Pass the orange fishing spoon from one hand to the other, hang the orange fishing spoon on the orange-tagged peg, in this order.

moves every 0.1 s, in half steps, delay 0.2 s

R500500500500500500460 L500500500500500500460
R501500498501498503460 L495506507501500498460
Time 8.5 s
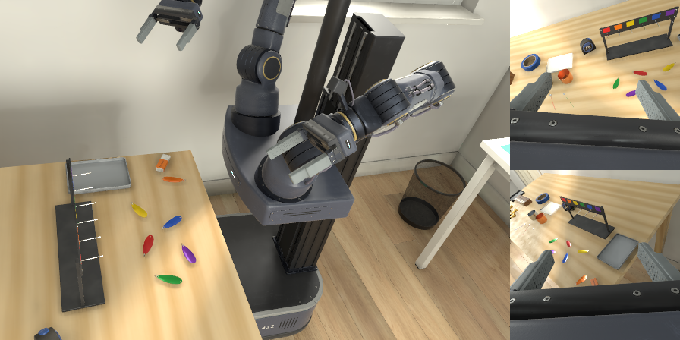C541 R466638509467542415413521544110e547597604 L537634405421547460475535590110e631625488

R500500496501494507460 L488516517503500497460
R502500490503488512500 L475532533507502494460
R505500485505482519460 L463548549509502489460
R504500482505478524460 L455560563511502485463
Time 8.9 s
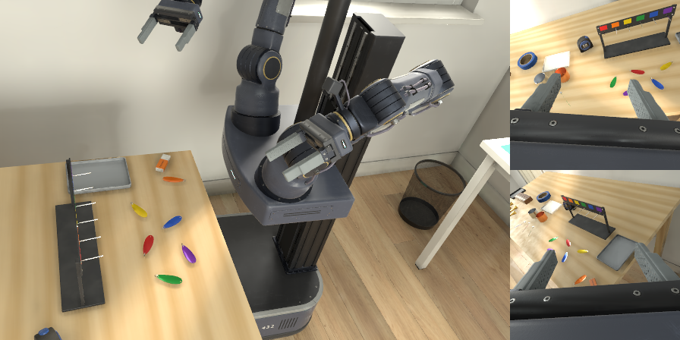C541 R466638509468541415411518542094e546597604 L535637408422549461476533591080e630624489

R504502480506478527460 L452564569514502484500e478480514
R507500479507476529460 L452566569515504485500
R507500479505476528472 L452566569515504487500
R506502481506476527500 L452566569513502486500
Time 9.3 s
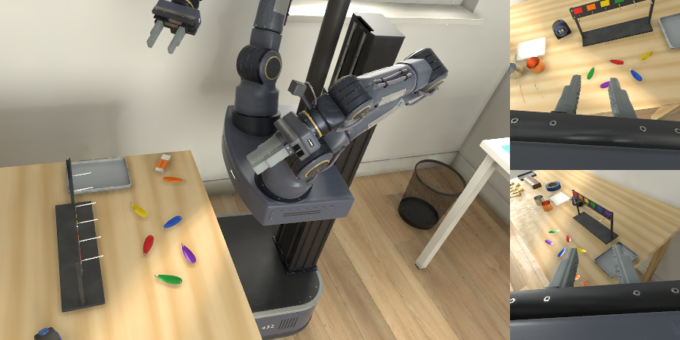C541 R467638505475539412404498527037e542596603 L525650422428561467480527594036e626620493

R506500481506476527500 L451566570514502484500
R506500481506476527500 L451564570515504485500
R507502479505476528500 L451564570515504487500
R509502480507476529500 L451566570515504487500
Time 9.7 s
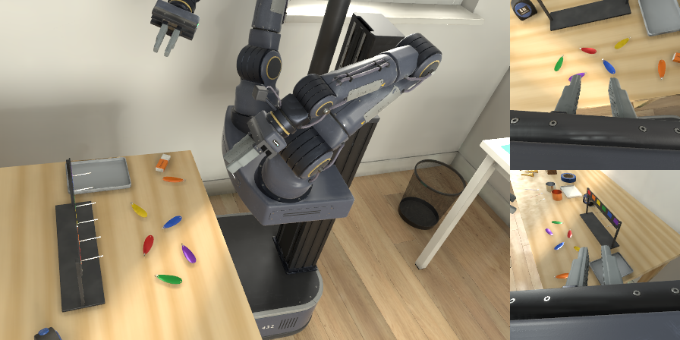C541 R469638501483539409403477508016e538594601 L514665437435572475484520597036e618613494

R508502482508476527500 L452564569515504487500e420440484
R508502482506476527500 L452562569515504487500e402442498
R505502483506476527500 L451562570515504487500e394444488
R506502481506476527500 L455560568515504487500e394450473
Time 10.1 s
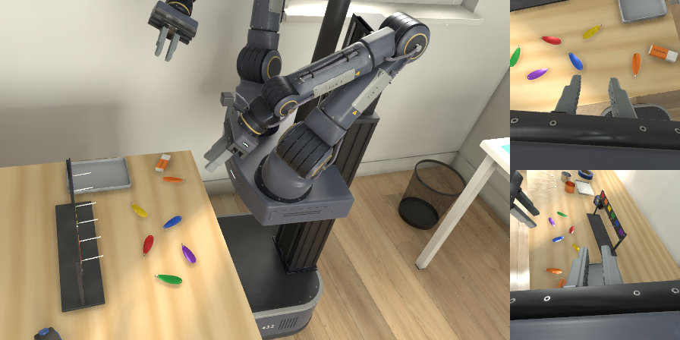C541 R471639496491540409411457489016e534593598 L504680452443581484488511599036e604600490

R508502482506478527500 L457556562514504489500e392462477
R507500484505478524500 L460556550510504491500e392474483
R507502484505478524500 L465558535507502494500e388478470
R506502485506480522500 L472552518505502498500e403484457
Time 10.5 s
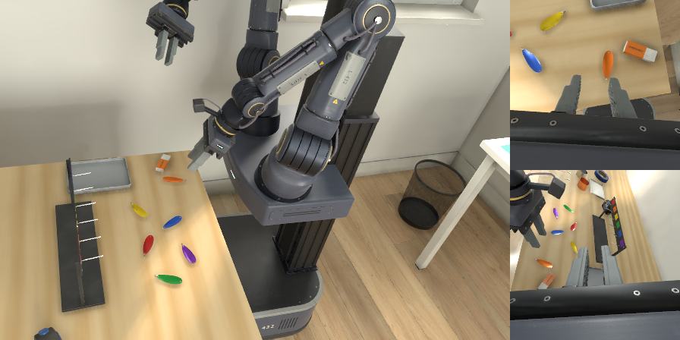C541 R472640493498543410423442474016e530591594 L495692464451587492490504599036e580590488

R505500489504486517500 L483534508e432490455
R505500493502492510500 L493518501e463494466
Le484498482
L500500500
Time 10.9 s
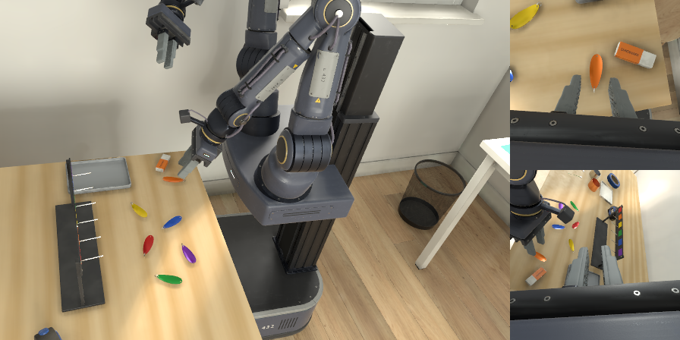C541 R472640490504546411437432462016e527590591 L489703469454588495491501600036e560587481

hold
hold
L498504499
L496510500
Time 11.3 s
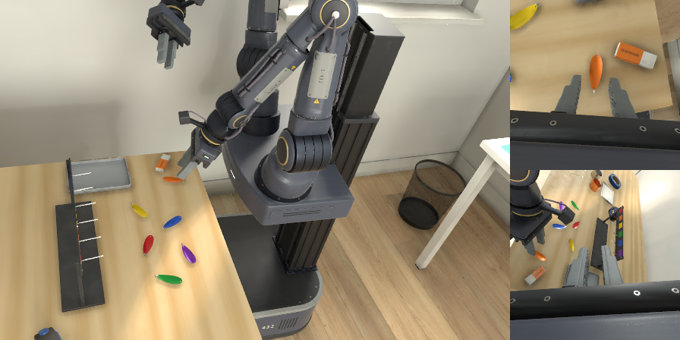C541 R473640490504546411439431461016e527590590 L488704469453588496491500600036e558586479

L489520500
L487528501
L487526499
L489520500502500501500
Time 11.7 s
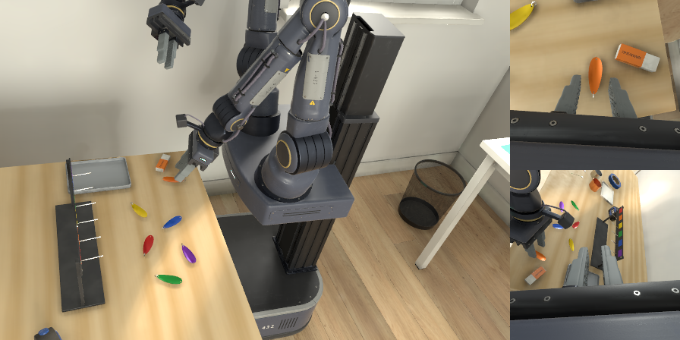C541 R473640490504546411439431461016e527590591 L487706469453588496491500600036e553586476

R503498499 L494512499
L496508498
hold
hold
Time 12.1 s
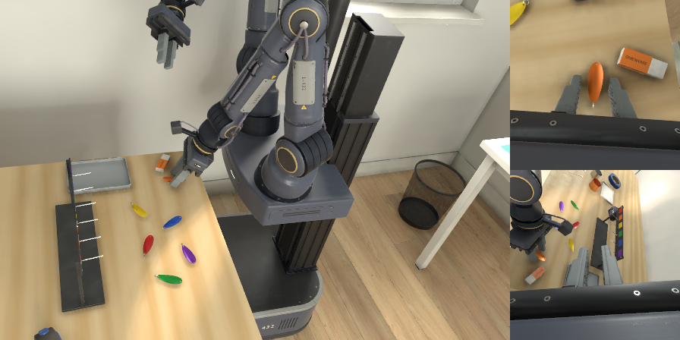C541 R473640490504546411439431461016e527590590 L484711469453588496491500600036e543588469

L500502500500500500475
hold
hold
hold
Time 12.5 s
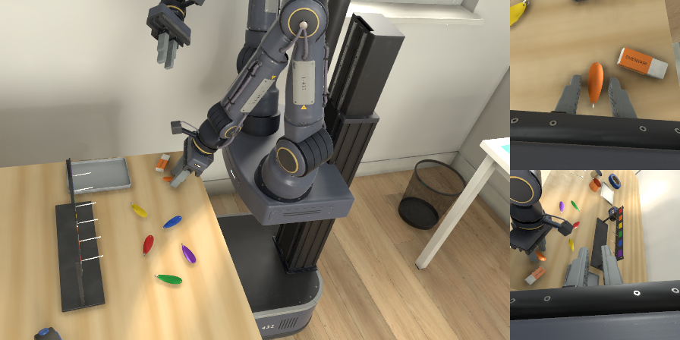C541 R473640490504546411439431461016e527590590 L484711469453588496491500600036e542588468

hold
hold
hold
hold
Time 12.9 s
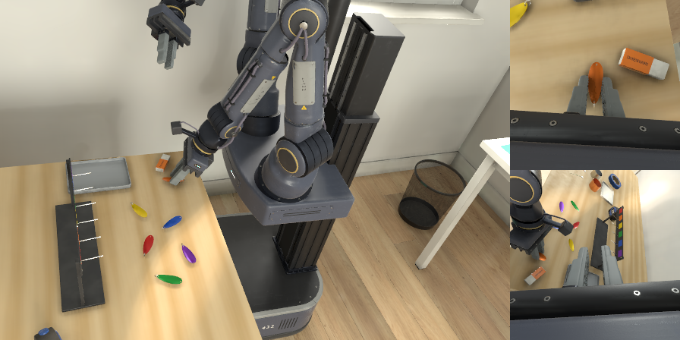C541 R473640489504546411439431461016e527590590 L484711468453588496491500600017e542588468

L501502503501502498493
hold
hold
hold
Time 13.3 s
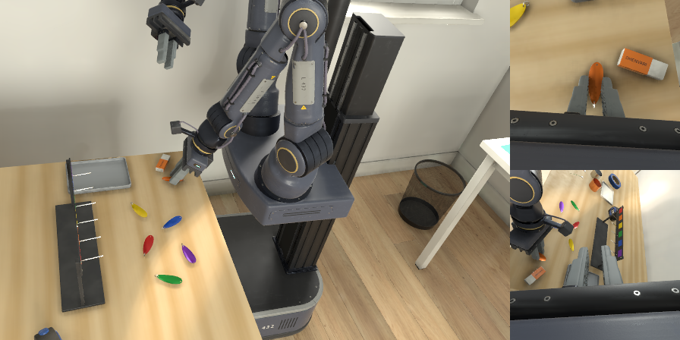C541 R473640489504546411439431461016e527590590 L484711469453588496492500600016e542588468

hold
hold
L502502501500500500504
R501502498499498502500 L502498501
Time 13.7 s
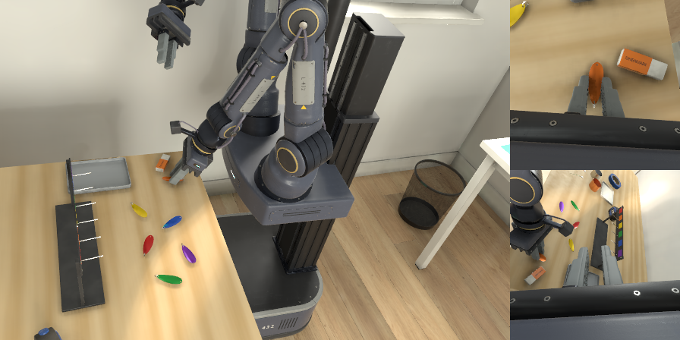C541 R473640489504546411439431461016e527590590 L484711469453588496492500600016e542588468

R497506497500494504500 L502490501
R491512491501488512500 L499474502504502500500
R489512491501486513500 L493468501508502501500
R496508494 L496480500
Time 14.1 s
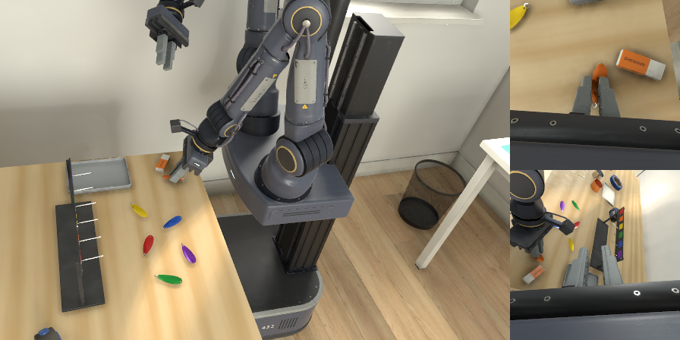C541 R472641489506547412442430459016e526590589 L484710469453588496492500600010e544587470

hold
hold
L502498501500500500523
hold
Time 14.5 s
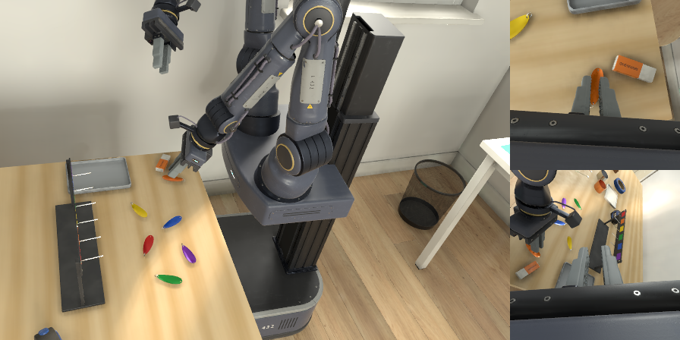C541 R471643488508547412447427456016e523589586 L483706469453588500493496600010e549586470

hold
hold
hold
L502502501499502502500
L502506501498504504500
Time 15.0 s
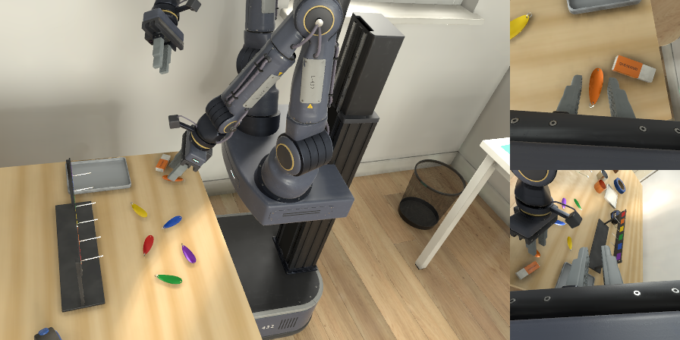C541 R471643488508547412447427456016e523589586 L483706469453588500493496600033e549586470

L502512501497506507500
L501514503495508511500
L499514502495508511500e468508477
L498512504497506507500e473506512
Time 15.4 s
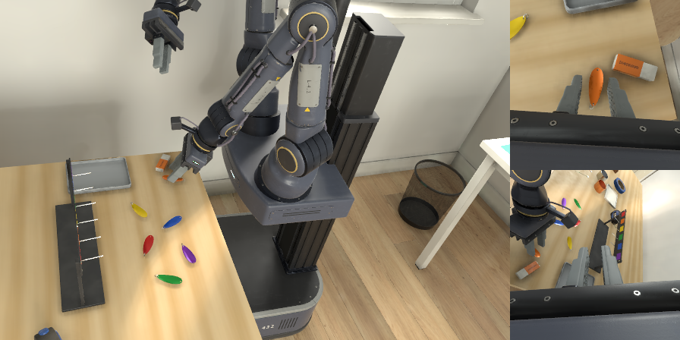C541 R471643488508547412447427456016e523589586 L483709469449586500497498600033e546587465

L502510505e479504519
L501506503e487504510
L503504499e494502504
Le497502501
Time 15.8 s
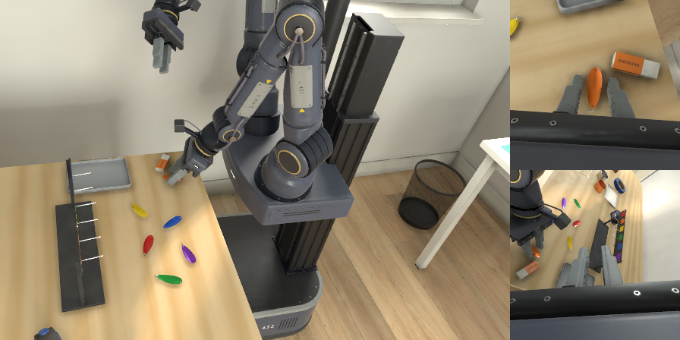C541 R471643488508547412447427456016e523589586 L482711470446584500500500600033e540588464

hold
L503502499500500500482
hold
hold
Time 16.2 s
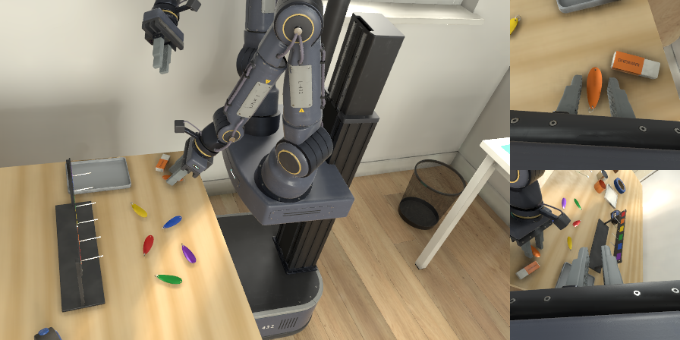C541 R471643488508547412447427456016e523589586 L482711470445584500500500600033e540588464

hold
hold
hold
hold
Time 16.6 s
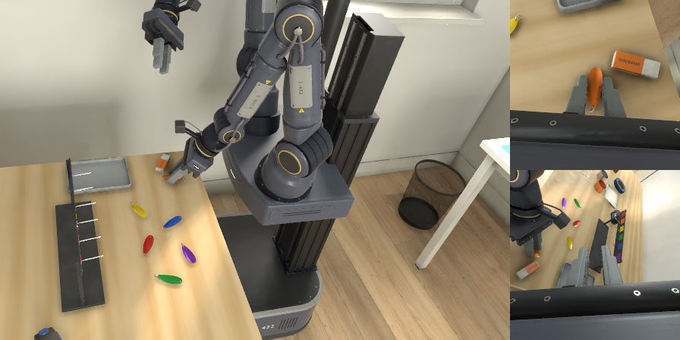C541 R471643488508547412447427456016e523589586 L483711470445584500500500600018e540588464

L500502500500500500496
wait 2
R502504490500496504500 L500494500
R503512477500490509500 L498486499
R506522461502484514500 L497470492504500502500
R508532447503478519500 L498454484508502501500
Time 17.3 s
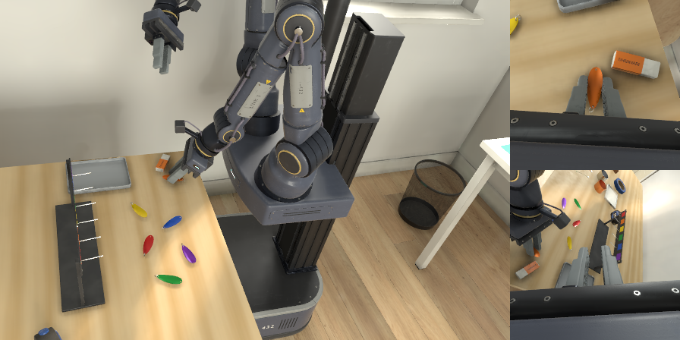C541 R471643487508547412449426456016e522589586 L483711470445584500500500600018e540588464

R510536439503474523500 L500446470518502504500
R509538436502474525500 L501442457526502505500
R507532444502478521500 L503448453526504505500
R509528456502480516500 L502454461524504504500
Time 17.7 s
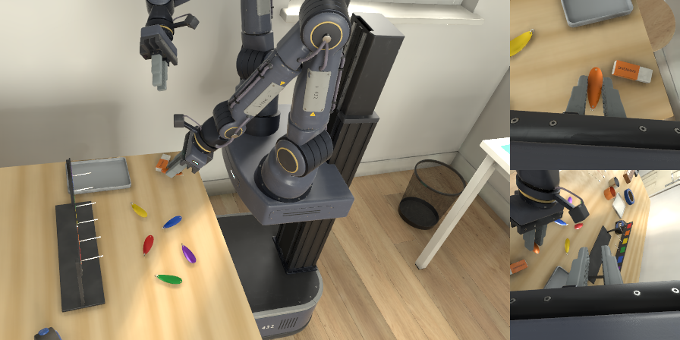C541 R472649478515550414464422449016e514589576 L482704468445583505501495600018e554586454

R506526461502482516500 L500456465524504506500
R505528454502480521500 L501448459527504508500e564526454
R507534444503476523500 L503438449532504507500e572536442
R508538438503474523500 L505436445534504506500e566546435
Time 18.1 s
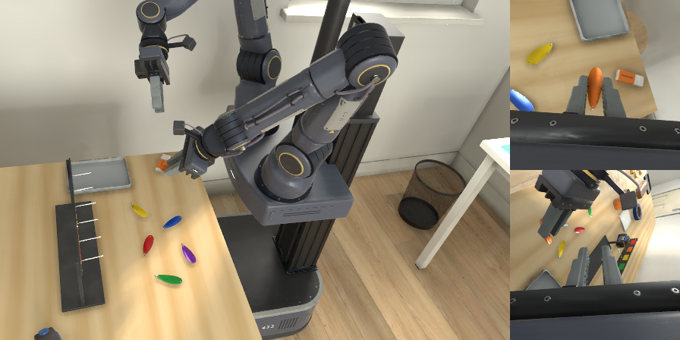C541 R473656466521554418485419443016e507590565 L482693458442578522504475597018e571590438

R507540440503474523500 L503436443534504506500e556548437
R507532450502478521500 L504450456528504506500e535538456
R505522465500484515500 L503466473518502504500e517522477
R501512483500492509500 L501480487510502502500
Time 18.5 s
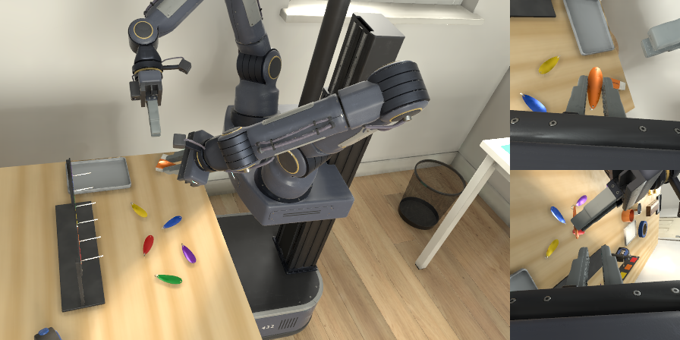C541 R475665452527560425513420441016e500593552 L483678445438565544510450586018e586600425

R502502496
L501496503500500500500
R501498503 L501498503
hold
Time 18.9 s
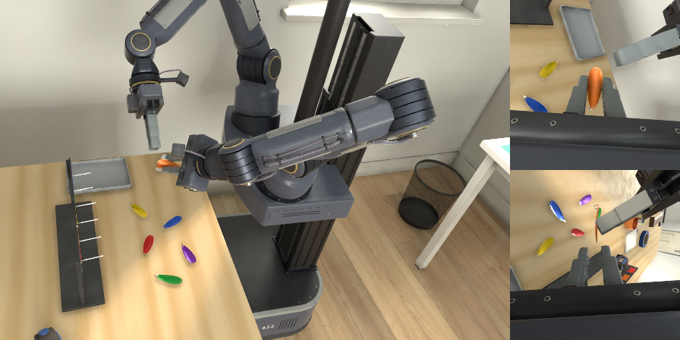C541 R475669447528563427523422442016e498595546 L483674440438559551512443581018e588603421

hold
hold
R502498505 L502496505
hold
hold
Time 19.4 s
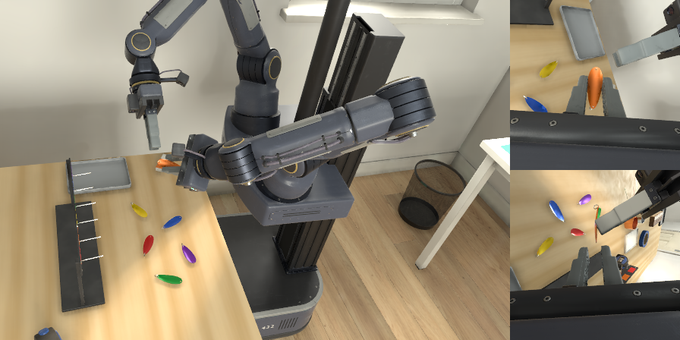C541 R475668447528563427523422442016e498595546 L483673440438559551512443581018e588603421

hold
R503500497499498502500
R508504492
R511510485
R513514481499500502500
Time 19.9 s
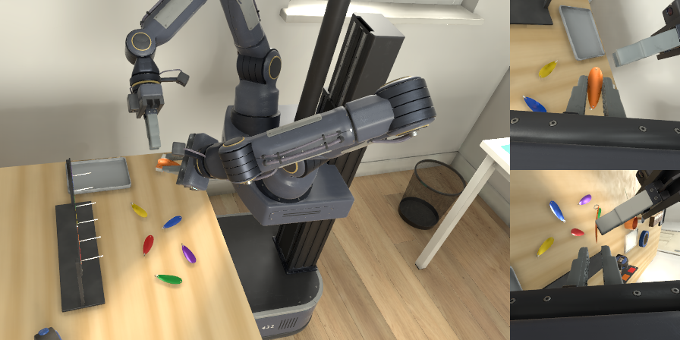C541 R475669447528563427524422442016e498595546 L483673441438559551512443581018e589603422

R511516481
R509514484
R507510488
R505504493
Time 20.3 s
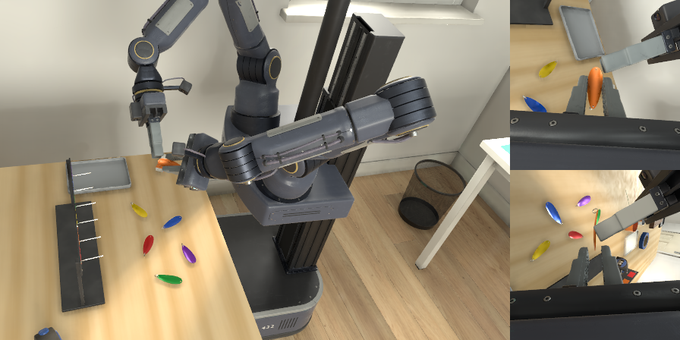C541 R477672442528563427525422442016e497597543 L483673441438559551512443581018e589603422

R503502499
hold
hold
R501498503500500500484
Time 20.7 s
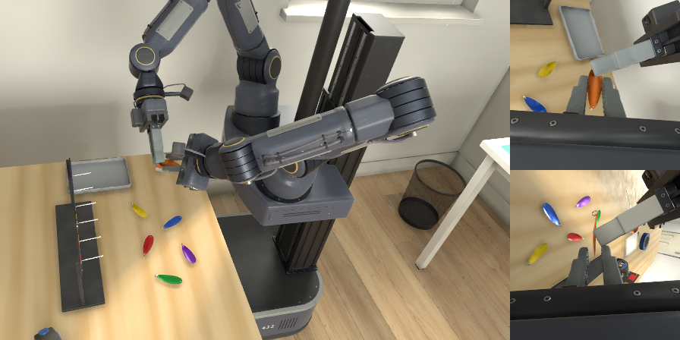C541 R478673440527563427525422442016e497597541 L483673441438559551512443581018e589603422

hold
hold
hold
hold
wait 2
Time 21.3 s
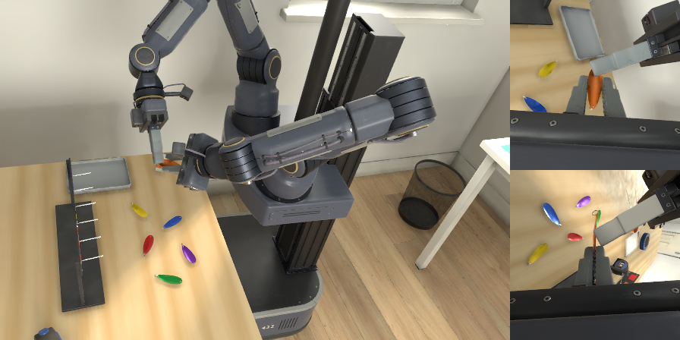C541 R478673440527563427525422442001e497597541 L483673441438560551512443581018e589603422

hold
L501498503500500500518
L503496503
L510490498
L517482486e528514497
R501500498498504504500 L525470463495500502500e543526491
R498500490498508505500 L528462442490500502500e549532489
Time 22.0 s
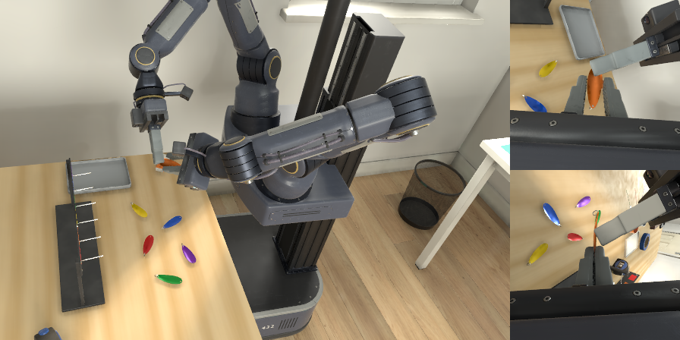C541 R478673440527563427525422442001e497597541 L484673441438560551512443581028e589603422

R495498482495516511500 L519464423482502501500e531530483
R491498476492524514500 L506466407476502500500e510516487
R491498472490528517500 L501466398473502501500
R489498471489530519500 L502466396472502503500
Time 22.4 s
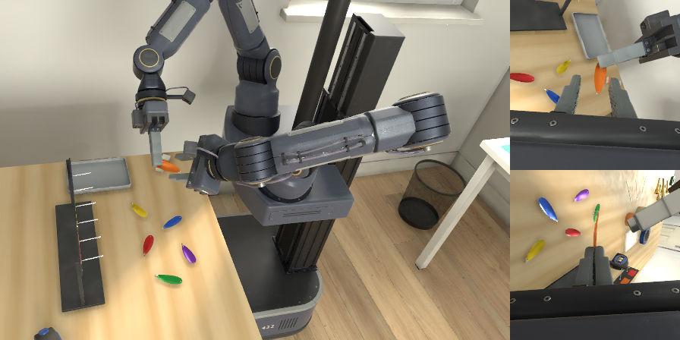C541 R477674438520563425525422442001e498597541 L489666428437563546513450585036e599609420

R488496473490530517500 L502468400473500501500
R487498475492530518500 L501468398471500500500
R487500475492530518500 L501466400471502502500e477498488
R488500473492532518500 L500466395471502502500e478504481
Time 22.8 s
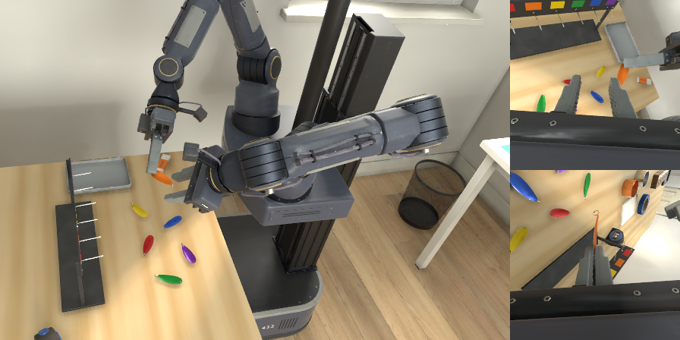C541 R475674431494558418522421443001e499596541 L489658405437570533514468594036e596608419

R485494474490530517500 L501468400473500501500e473502482
R490492474489530519500 L502468407475500502500e472498485
R487494475492532518500 L502472426479502502500
R490494474495532517500e512518442 L501482452487500501500
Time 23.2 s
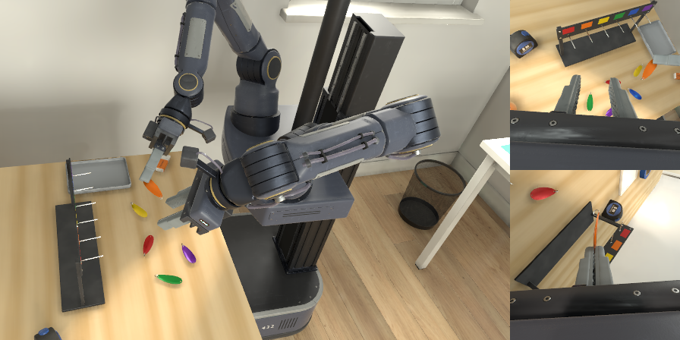C541 R472674425469550419519420443001e489603539 L489652382437575519515488598036e591608416

R490496474498532514500e522520435 L502490477491500500500
R489498475501532512500
R489500475504534511500
R489500475506536511500
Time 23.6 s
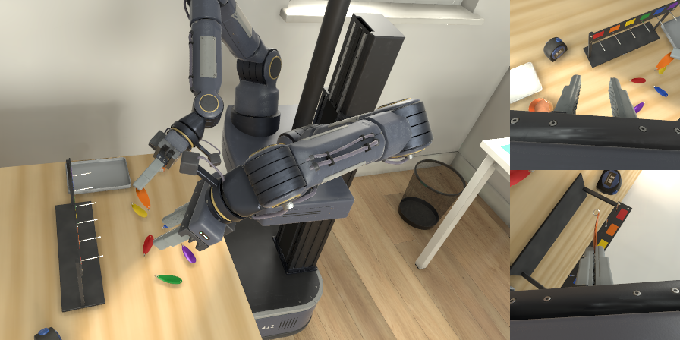C541 R470673418445542428515420442001e492607526 L490648369437577511516499599036e587609413

R492500474506534511500
R493500477507534510500 L501498503
R493498477505534509500
R493498477504534511500
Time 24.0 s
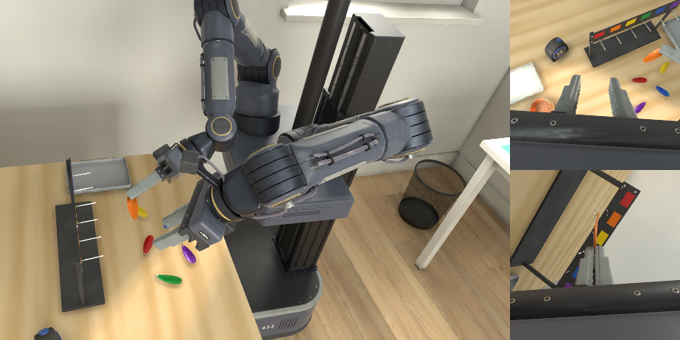C541 R467673412425539447506423436001e500613511 L490648369437577510516500599036e587608413

R490498478504532511500
R490500478505530509500
R485500485504520506500
R481500489503510503500
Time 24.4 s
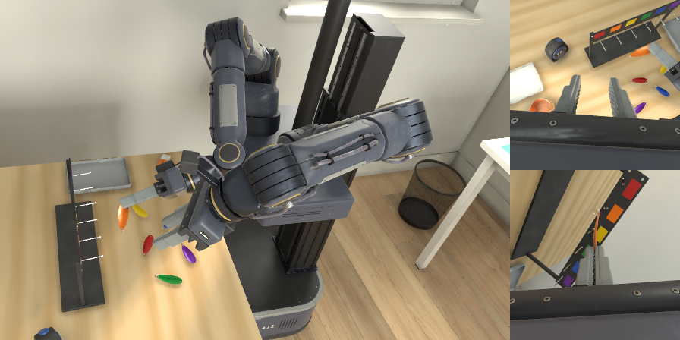C541 R465673406411535470494426433001e509624497 L490648369437577510516500599036e587608413

R483498495
R488500497
hold
hold
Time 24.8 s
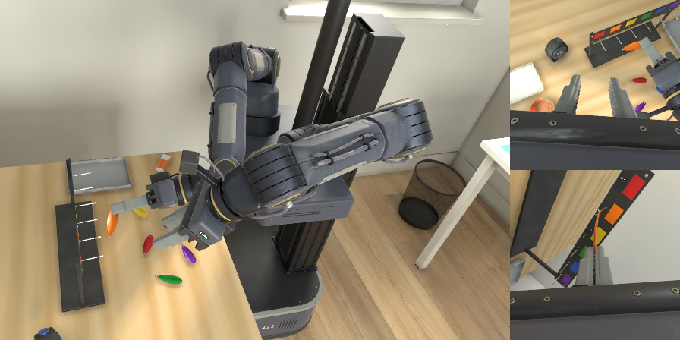C541 R461674403408533480489428432001e512633490 L490648369437577510516500599036e587608413

hold
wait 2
R504496502
hold
hold
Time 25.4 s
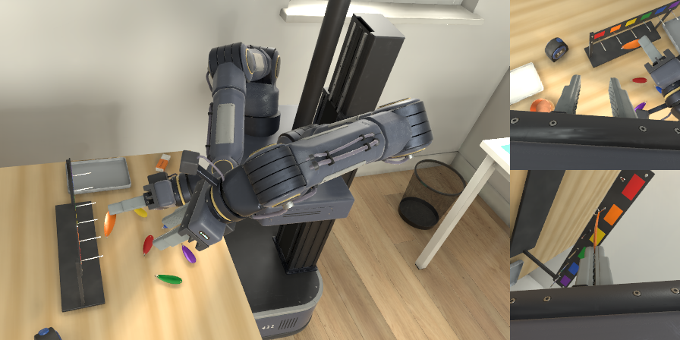C541 R460674403408533480489428432001e511633490 L490648369437577510516500599036e587608413

hold
R498498504
R497498503
R494498504
R492498503
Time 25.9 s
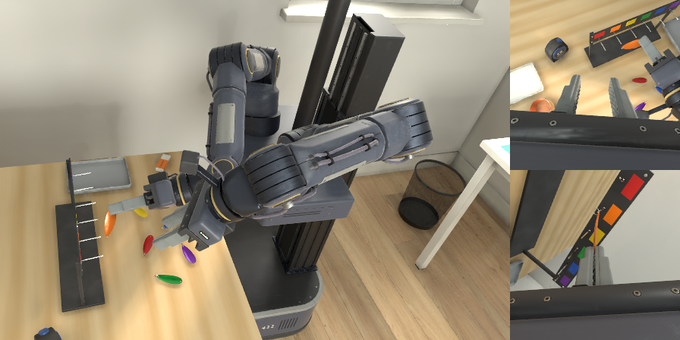C541 R460674403408533480489428432001e511633490 L490648369437577510516500599036e587608413

R488498501
R487500499497502501500
R489502500495502502500
R491504500489502504500
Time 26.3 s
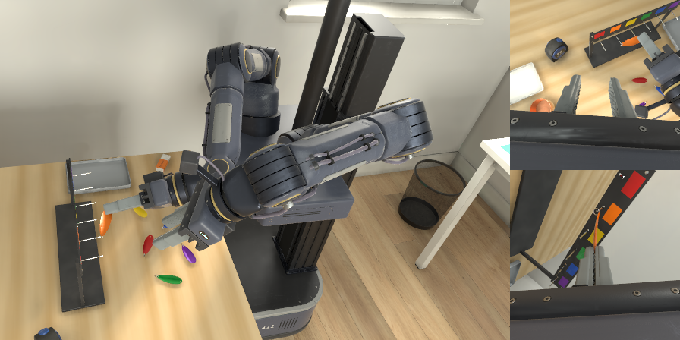C541 R458674402408533480489427432001e510634490 L490648370437577510516500599036e587608413

R496506505480504506500
R500510509471506507500
R503510508466506509500
R501512507465506511500
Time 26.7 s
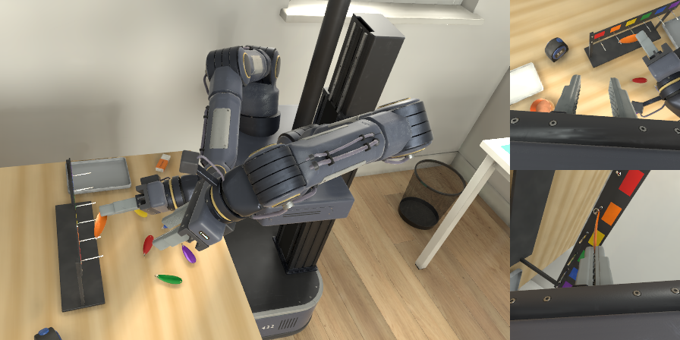C541 R456676402406527479490420441001e510636490 L490648369437577510516500599036e587608413

R501514507464508506500
R504514506465508500500
R505512504467508496500
R503512503466508492500
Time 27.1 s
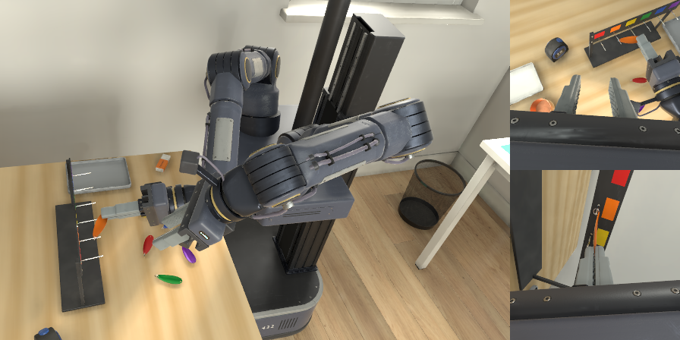C541 R456679403404517478491407466001e511637489 L490648369437577510516500599036e587608413

R503512503465508489500
R503512503466508487500
R504514502466506487500
R504512502465506489500
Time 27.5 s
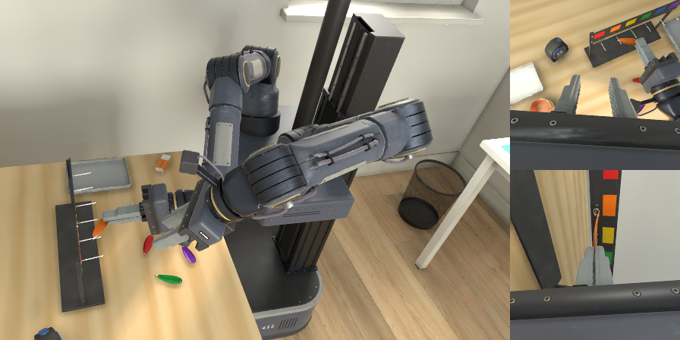C541 R457682404404518479483402491001e511639488 L490648369437577510516500599036e587608413

R503512499464506488500
R503512497464506488500
R502512496465504491500
R500512496465502491500
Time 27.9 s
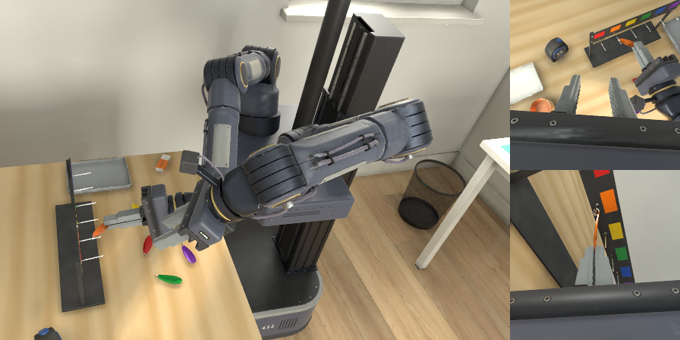C541 R457685403405522478474405519001e509641488 L490648369437577510516500599036e587608413

R498512495465502491500
R499512493464502493500
R500512491464502493500
R499510493464502493500
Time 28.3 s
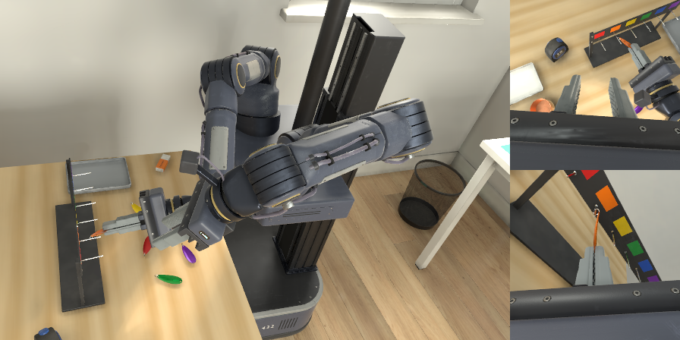C541 R457688401406522474468416544001e508642488 L490648370437577510516500599036e587608413

R499508493464502493500
R500508489464502493500
R499508487464502493500
R499508488464502493500
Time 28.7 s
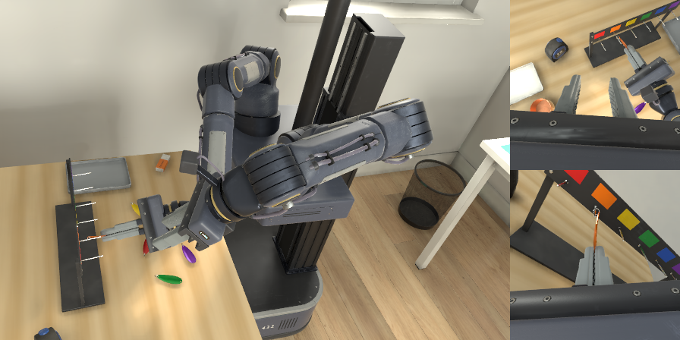C541 R457691399407520470464433565001e507644487 L490648369437577510516500599036e587608413

R499504488463502495500
R500504489466500494500
R501504492472500494500
R500502496480500496500
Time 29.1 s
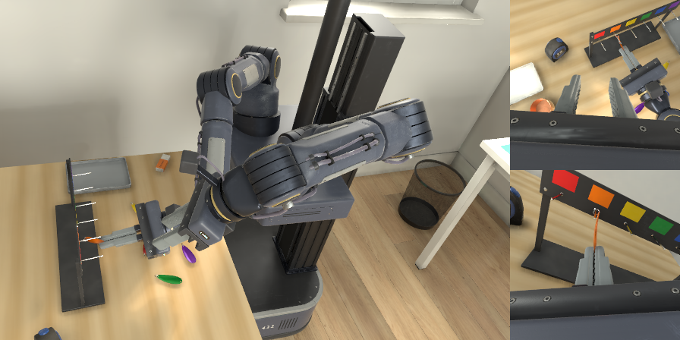C541 R456693396407517466462455581001e507648486 L490648369437577510516500599036e587608413

R501500498490500498500
hold
hold
hold
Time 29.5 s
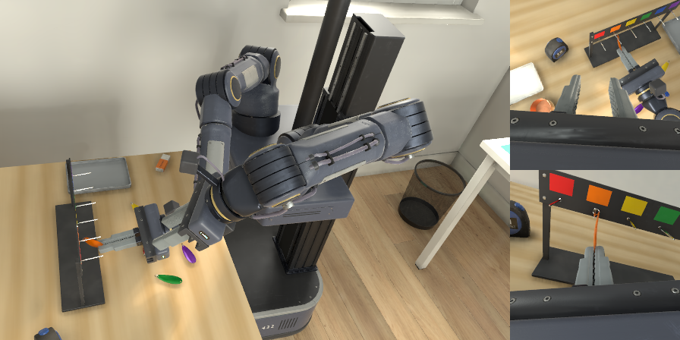C541 R456694394408515464461467586001e506650486 L490648369437577510516500599036e587608413

hold
hold
R501496503500500500540
R501498503500500500540
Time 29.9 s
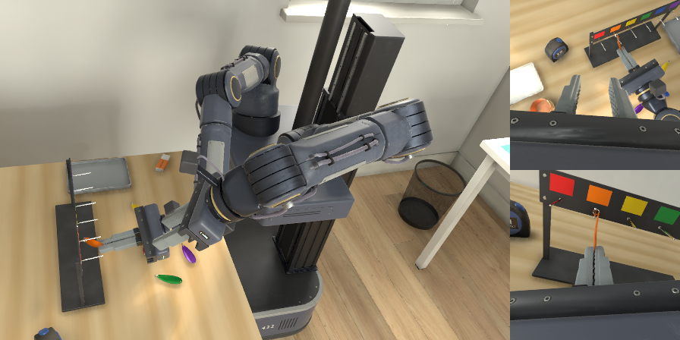C541 R456694394408515464461467586001e506650486 L490648369437577510516500599036e587608413

R501498503500500500540
R501498503500500500540
R501498503499500502540
R501498503499500502526
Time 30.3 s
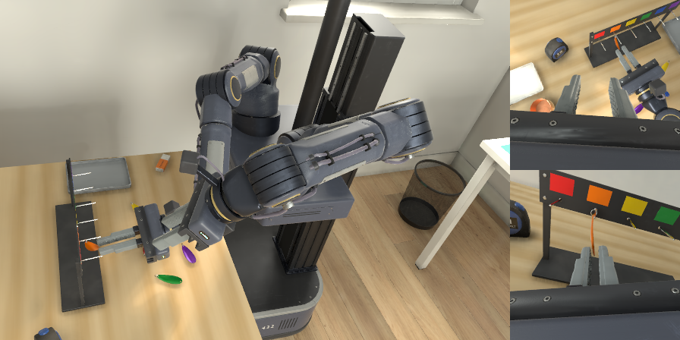C541 R456694394408515464461467586009e506650486 L490648369437577510516500599036e587608413

R501498503500500500500
hold
R507496505
R516496507
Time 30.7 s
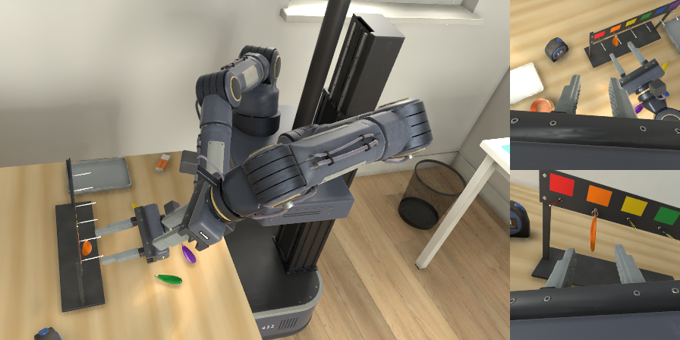C541 R456693394408515464461467586050e506650486 L490648369437577510516500599036e587608413

R530492511499500497500
R549484517500502496500
R560472522499504488500
R566462525498506479500
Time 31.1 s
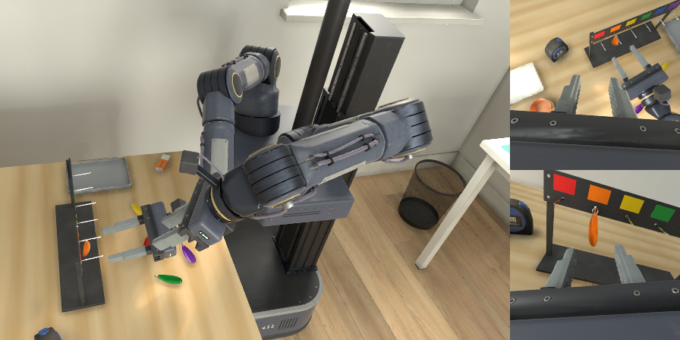C541 R459693395408516464461467586050e507648486 L490648369437577510516500599036e587608413

R567452527500506471500e513438521
R569446528498506469500e512440523
R559452524499506473500
R541468516500506480500
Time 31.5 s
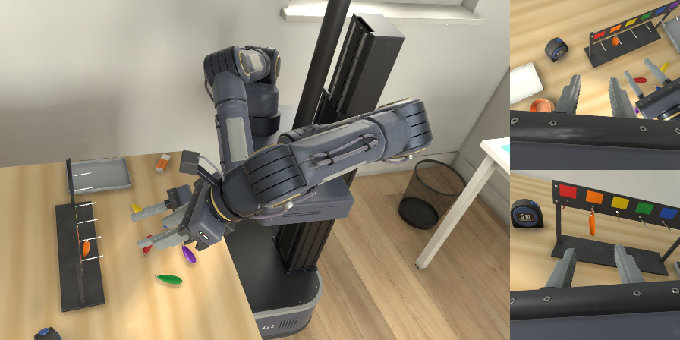C541 R475684401411531467459475588050e509636490 L490648369437577510516500599036e587608413

R522482510499504487500
R509492504
hold
hold
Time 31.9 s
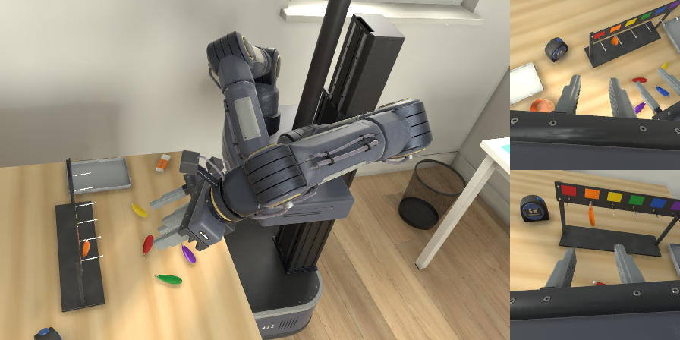C541 R483678404415542470459481589050e510629493 L490648369437577510516500599036e587609413

hold
hold
hold
hold
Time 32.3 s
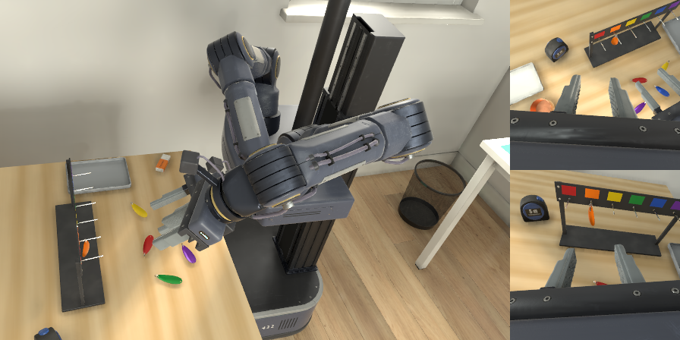C541 R483678404415542470459481589050e510629493 L490648369437577510516500599036e587608413

hold
hold
hold
hold
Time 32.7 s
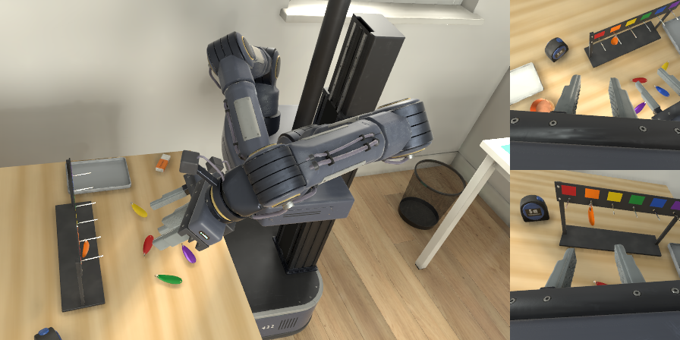C541 R483678404415542470459481589050e510629493 L490648369437577510516500599036e587608413

hold
hold
hold
hold
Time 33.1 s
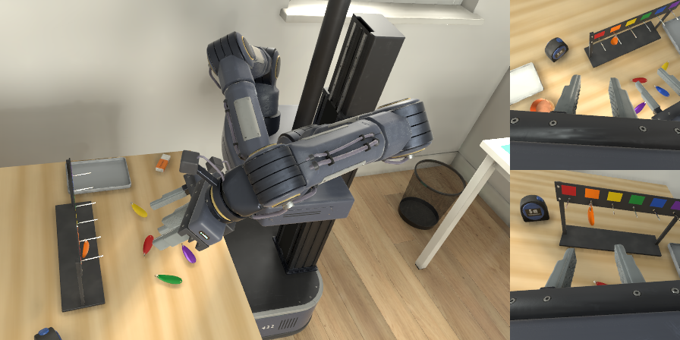C541 R483678404415542470459481589050e510629493 L490648369437577510516500599036e587608413

hold
hold
hold
hold
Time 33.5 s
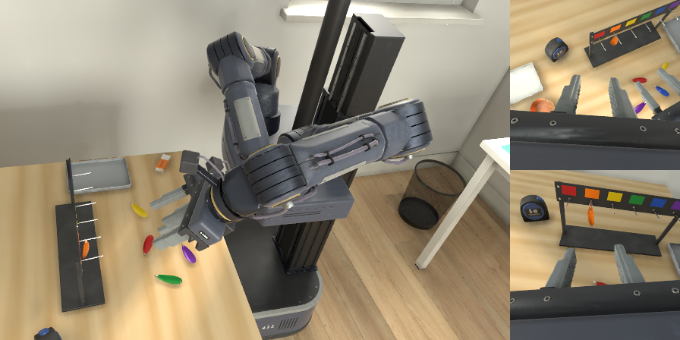C541 R483678404415542470459481589050e510629493 L490648369437577510516500599036e587608413

hold
hold
hold
hold
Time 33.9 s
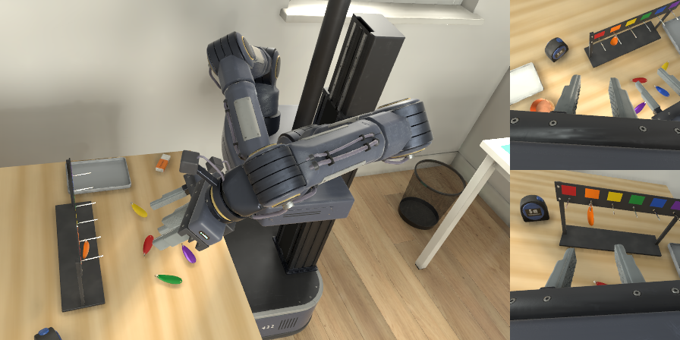C541 R483678404415542470459481589050e510629493 L490648369437577510516500599036e587608413

hold
hold
hold
hold
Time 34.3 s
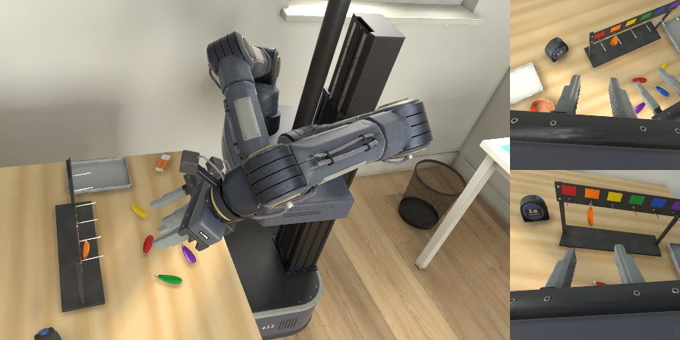C541 R483678404415542470459481589050e510629493 L490648369437577510516500599036e587608413

hold
hold
hold
hold
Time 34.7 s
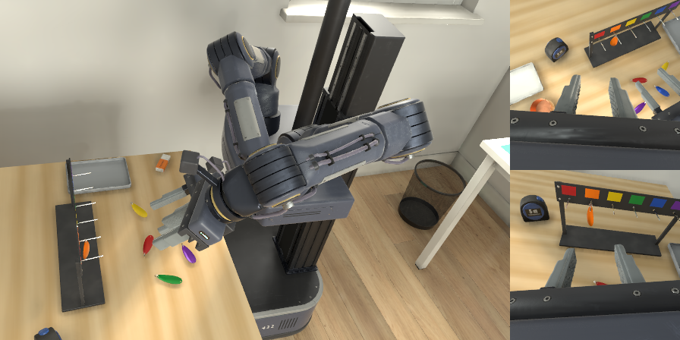C541 R483678404415542470459481589050e510629493 L490648369437577510516500599036e587608413

hold
hold
hold
hold
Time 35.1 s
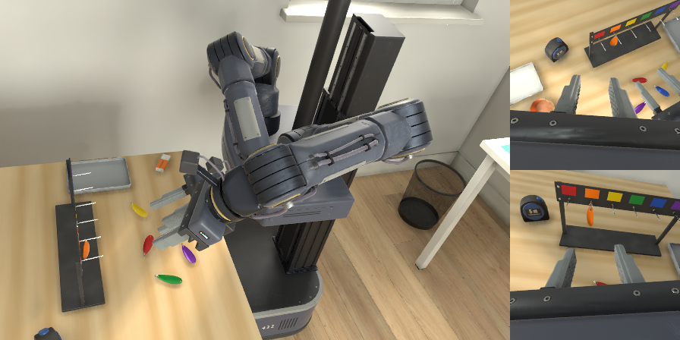C541 R483678404415542470459481589050e510629493 L490648369437577510516500599036e587608413

hold
hold
hold
hold
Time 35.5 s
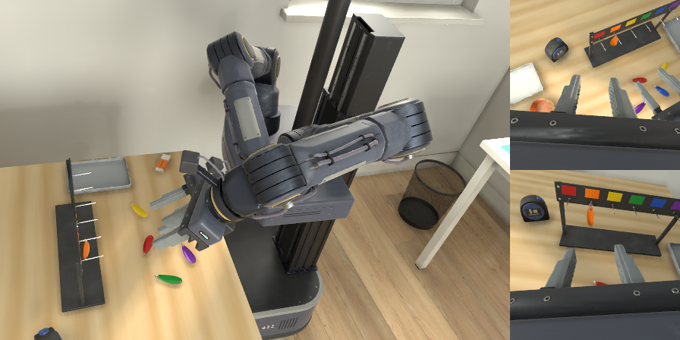C541 R483678404415542470459481589050e510629493 L490648369437577510516500599036e587608413

done
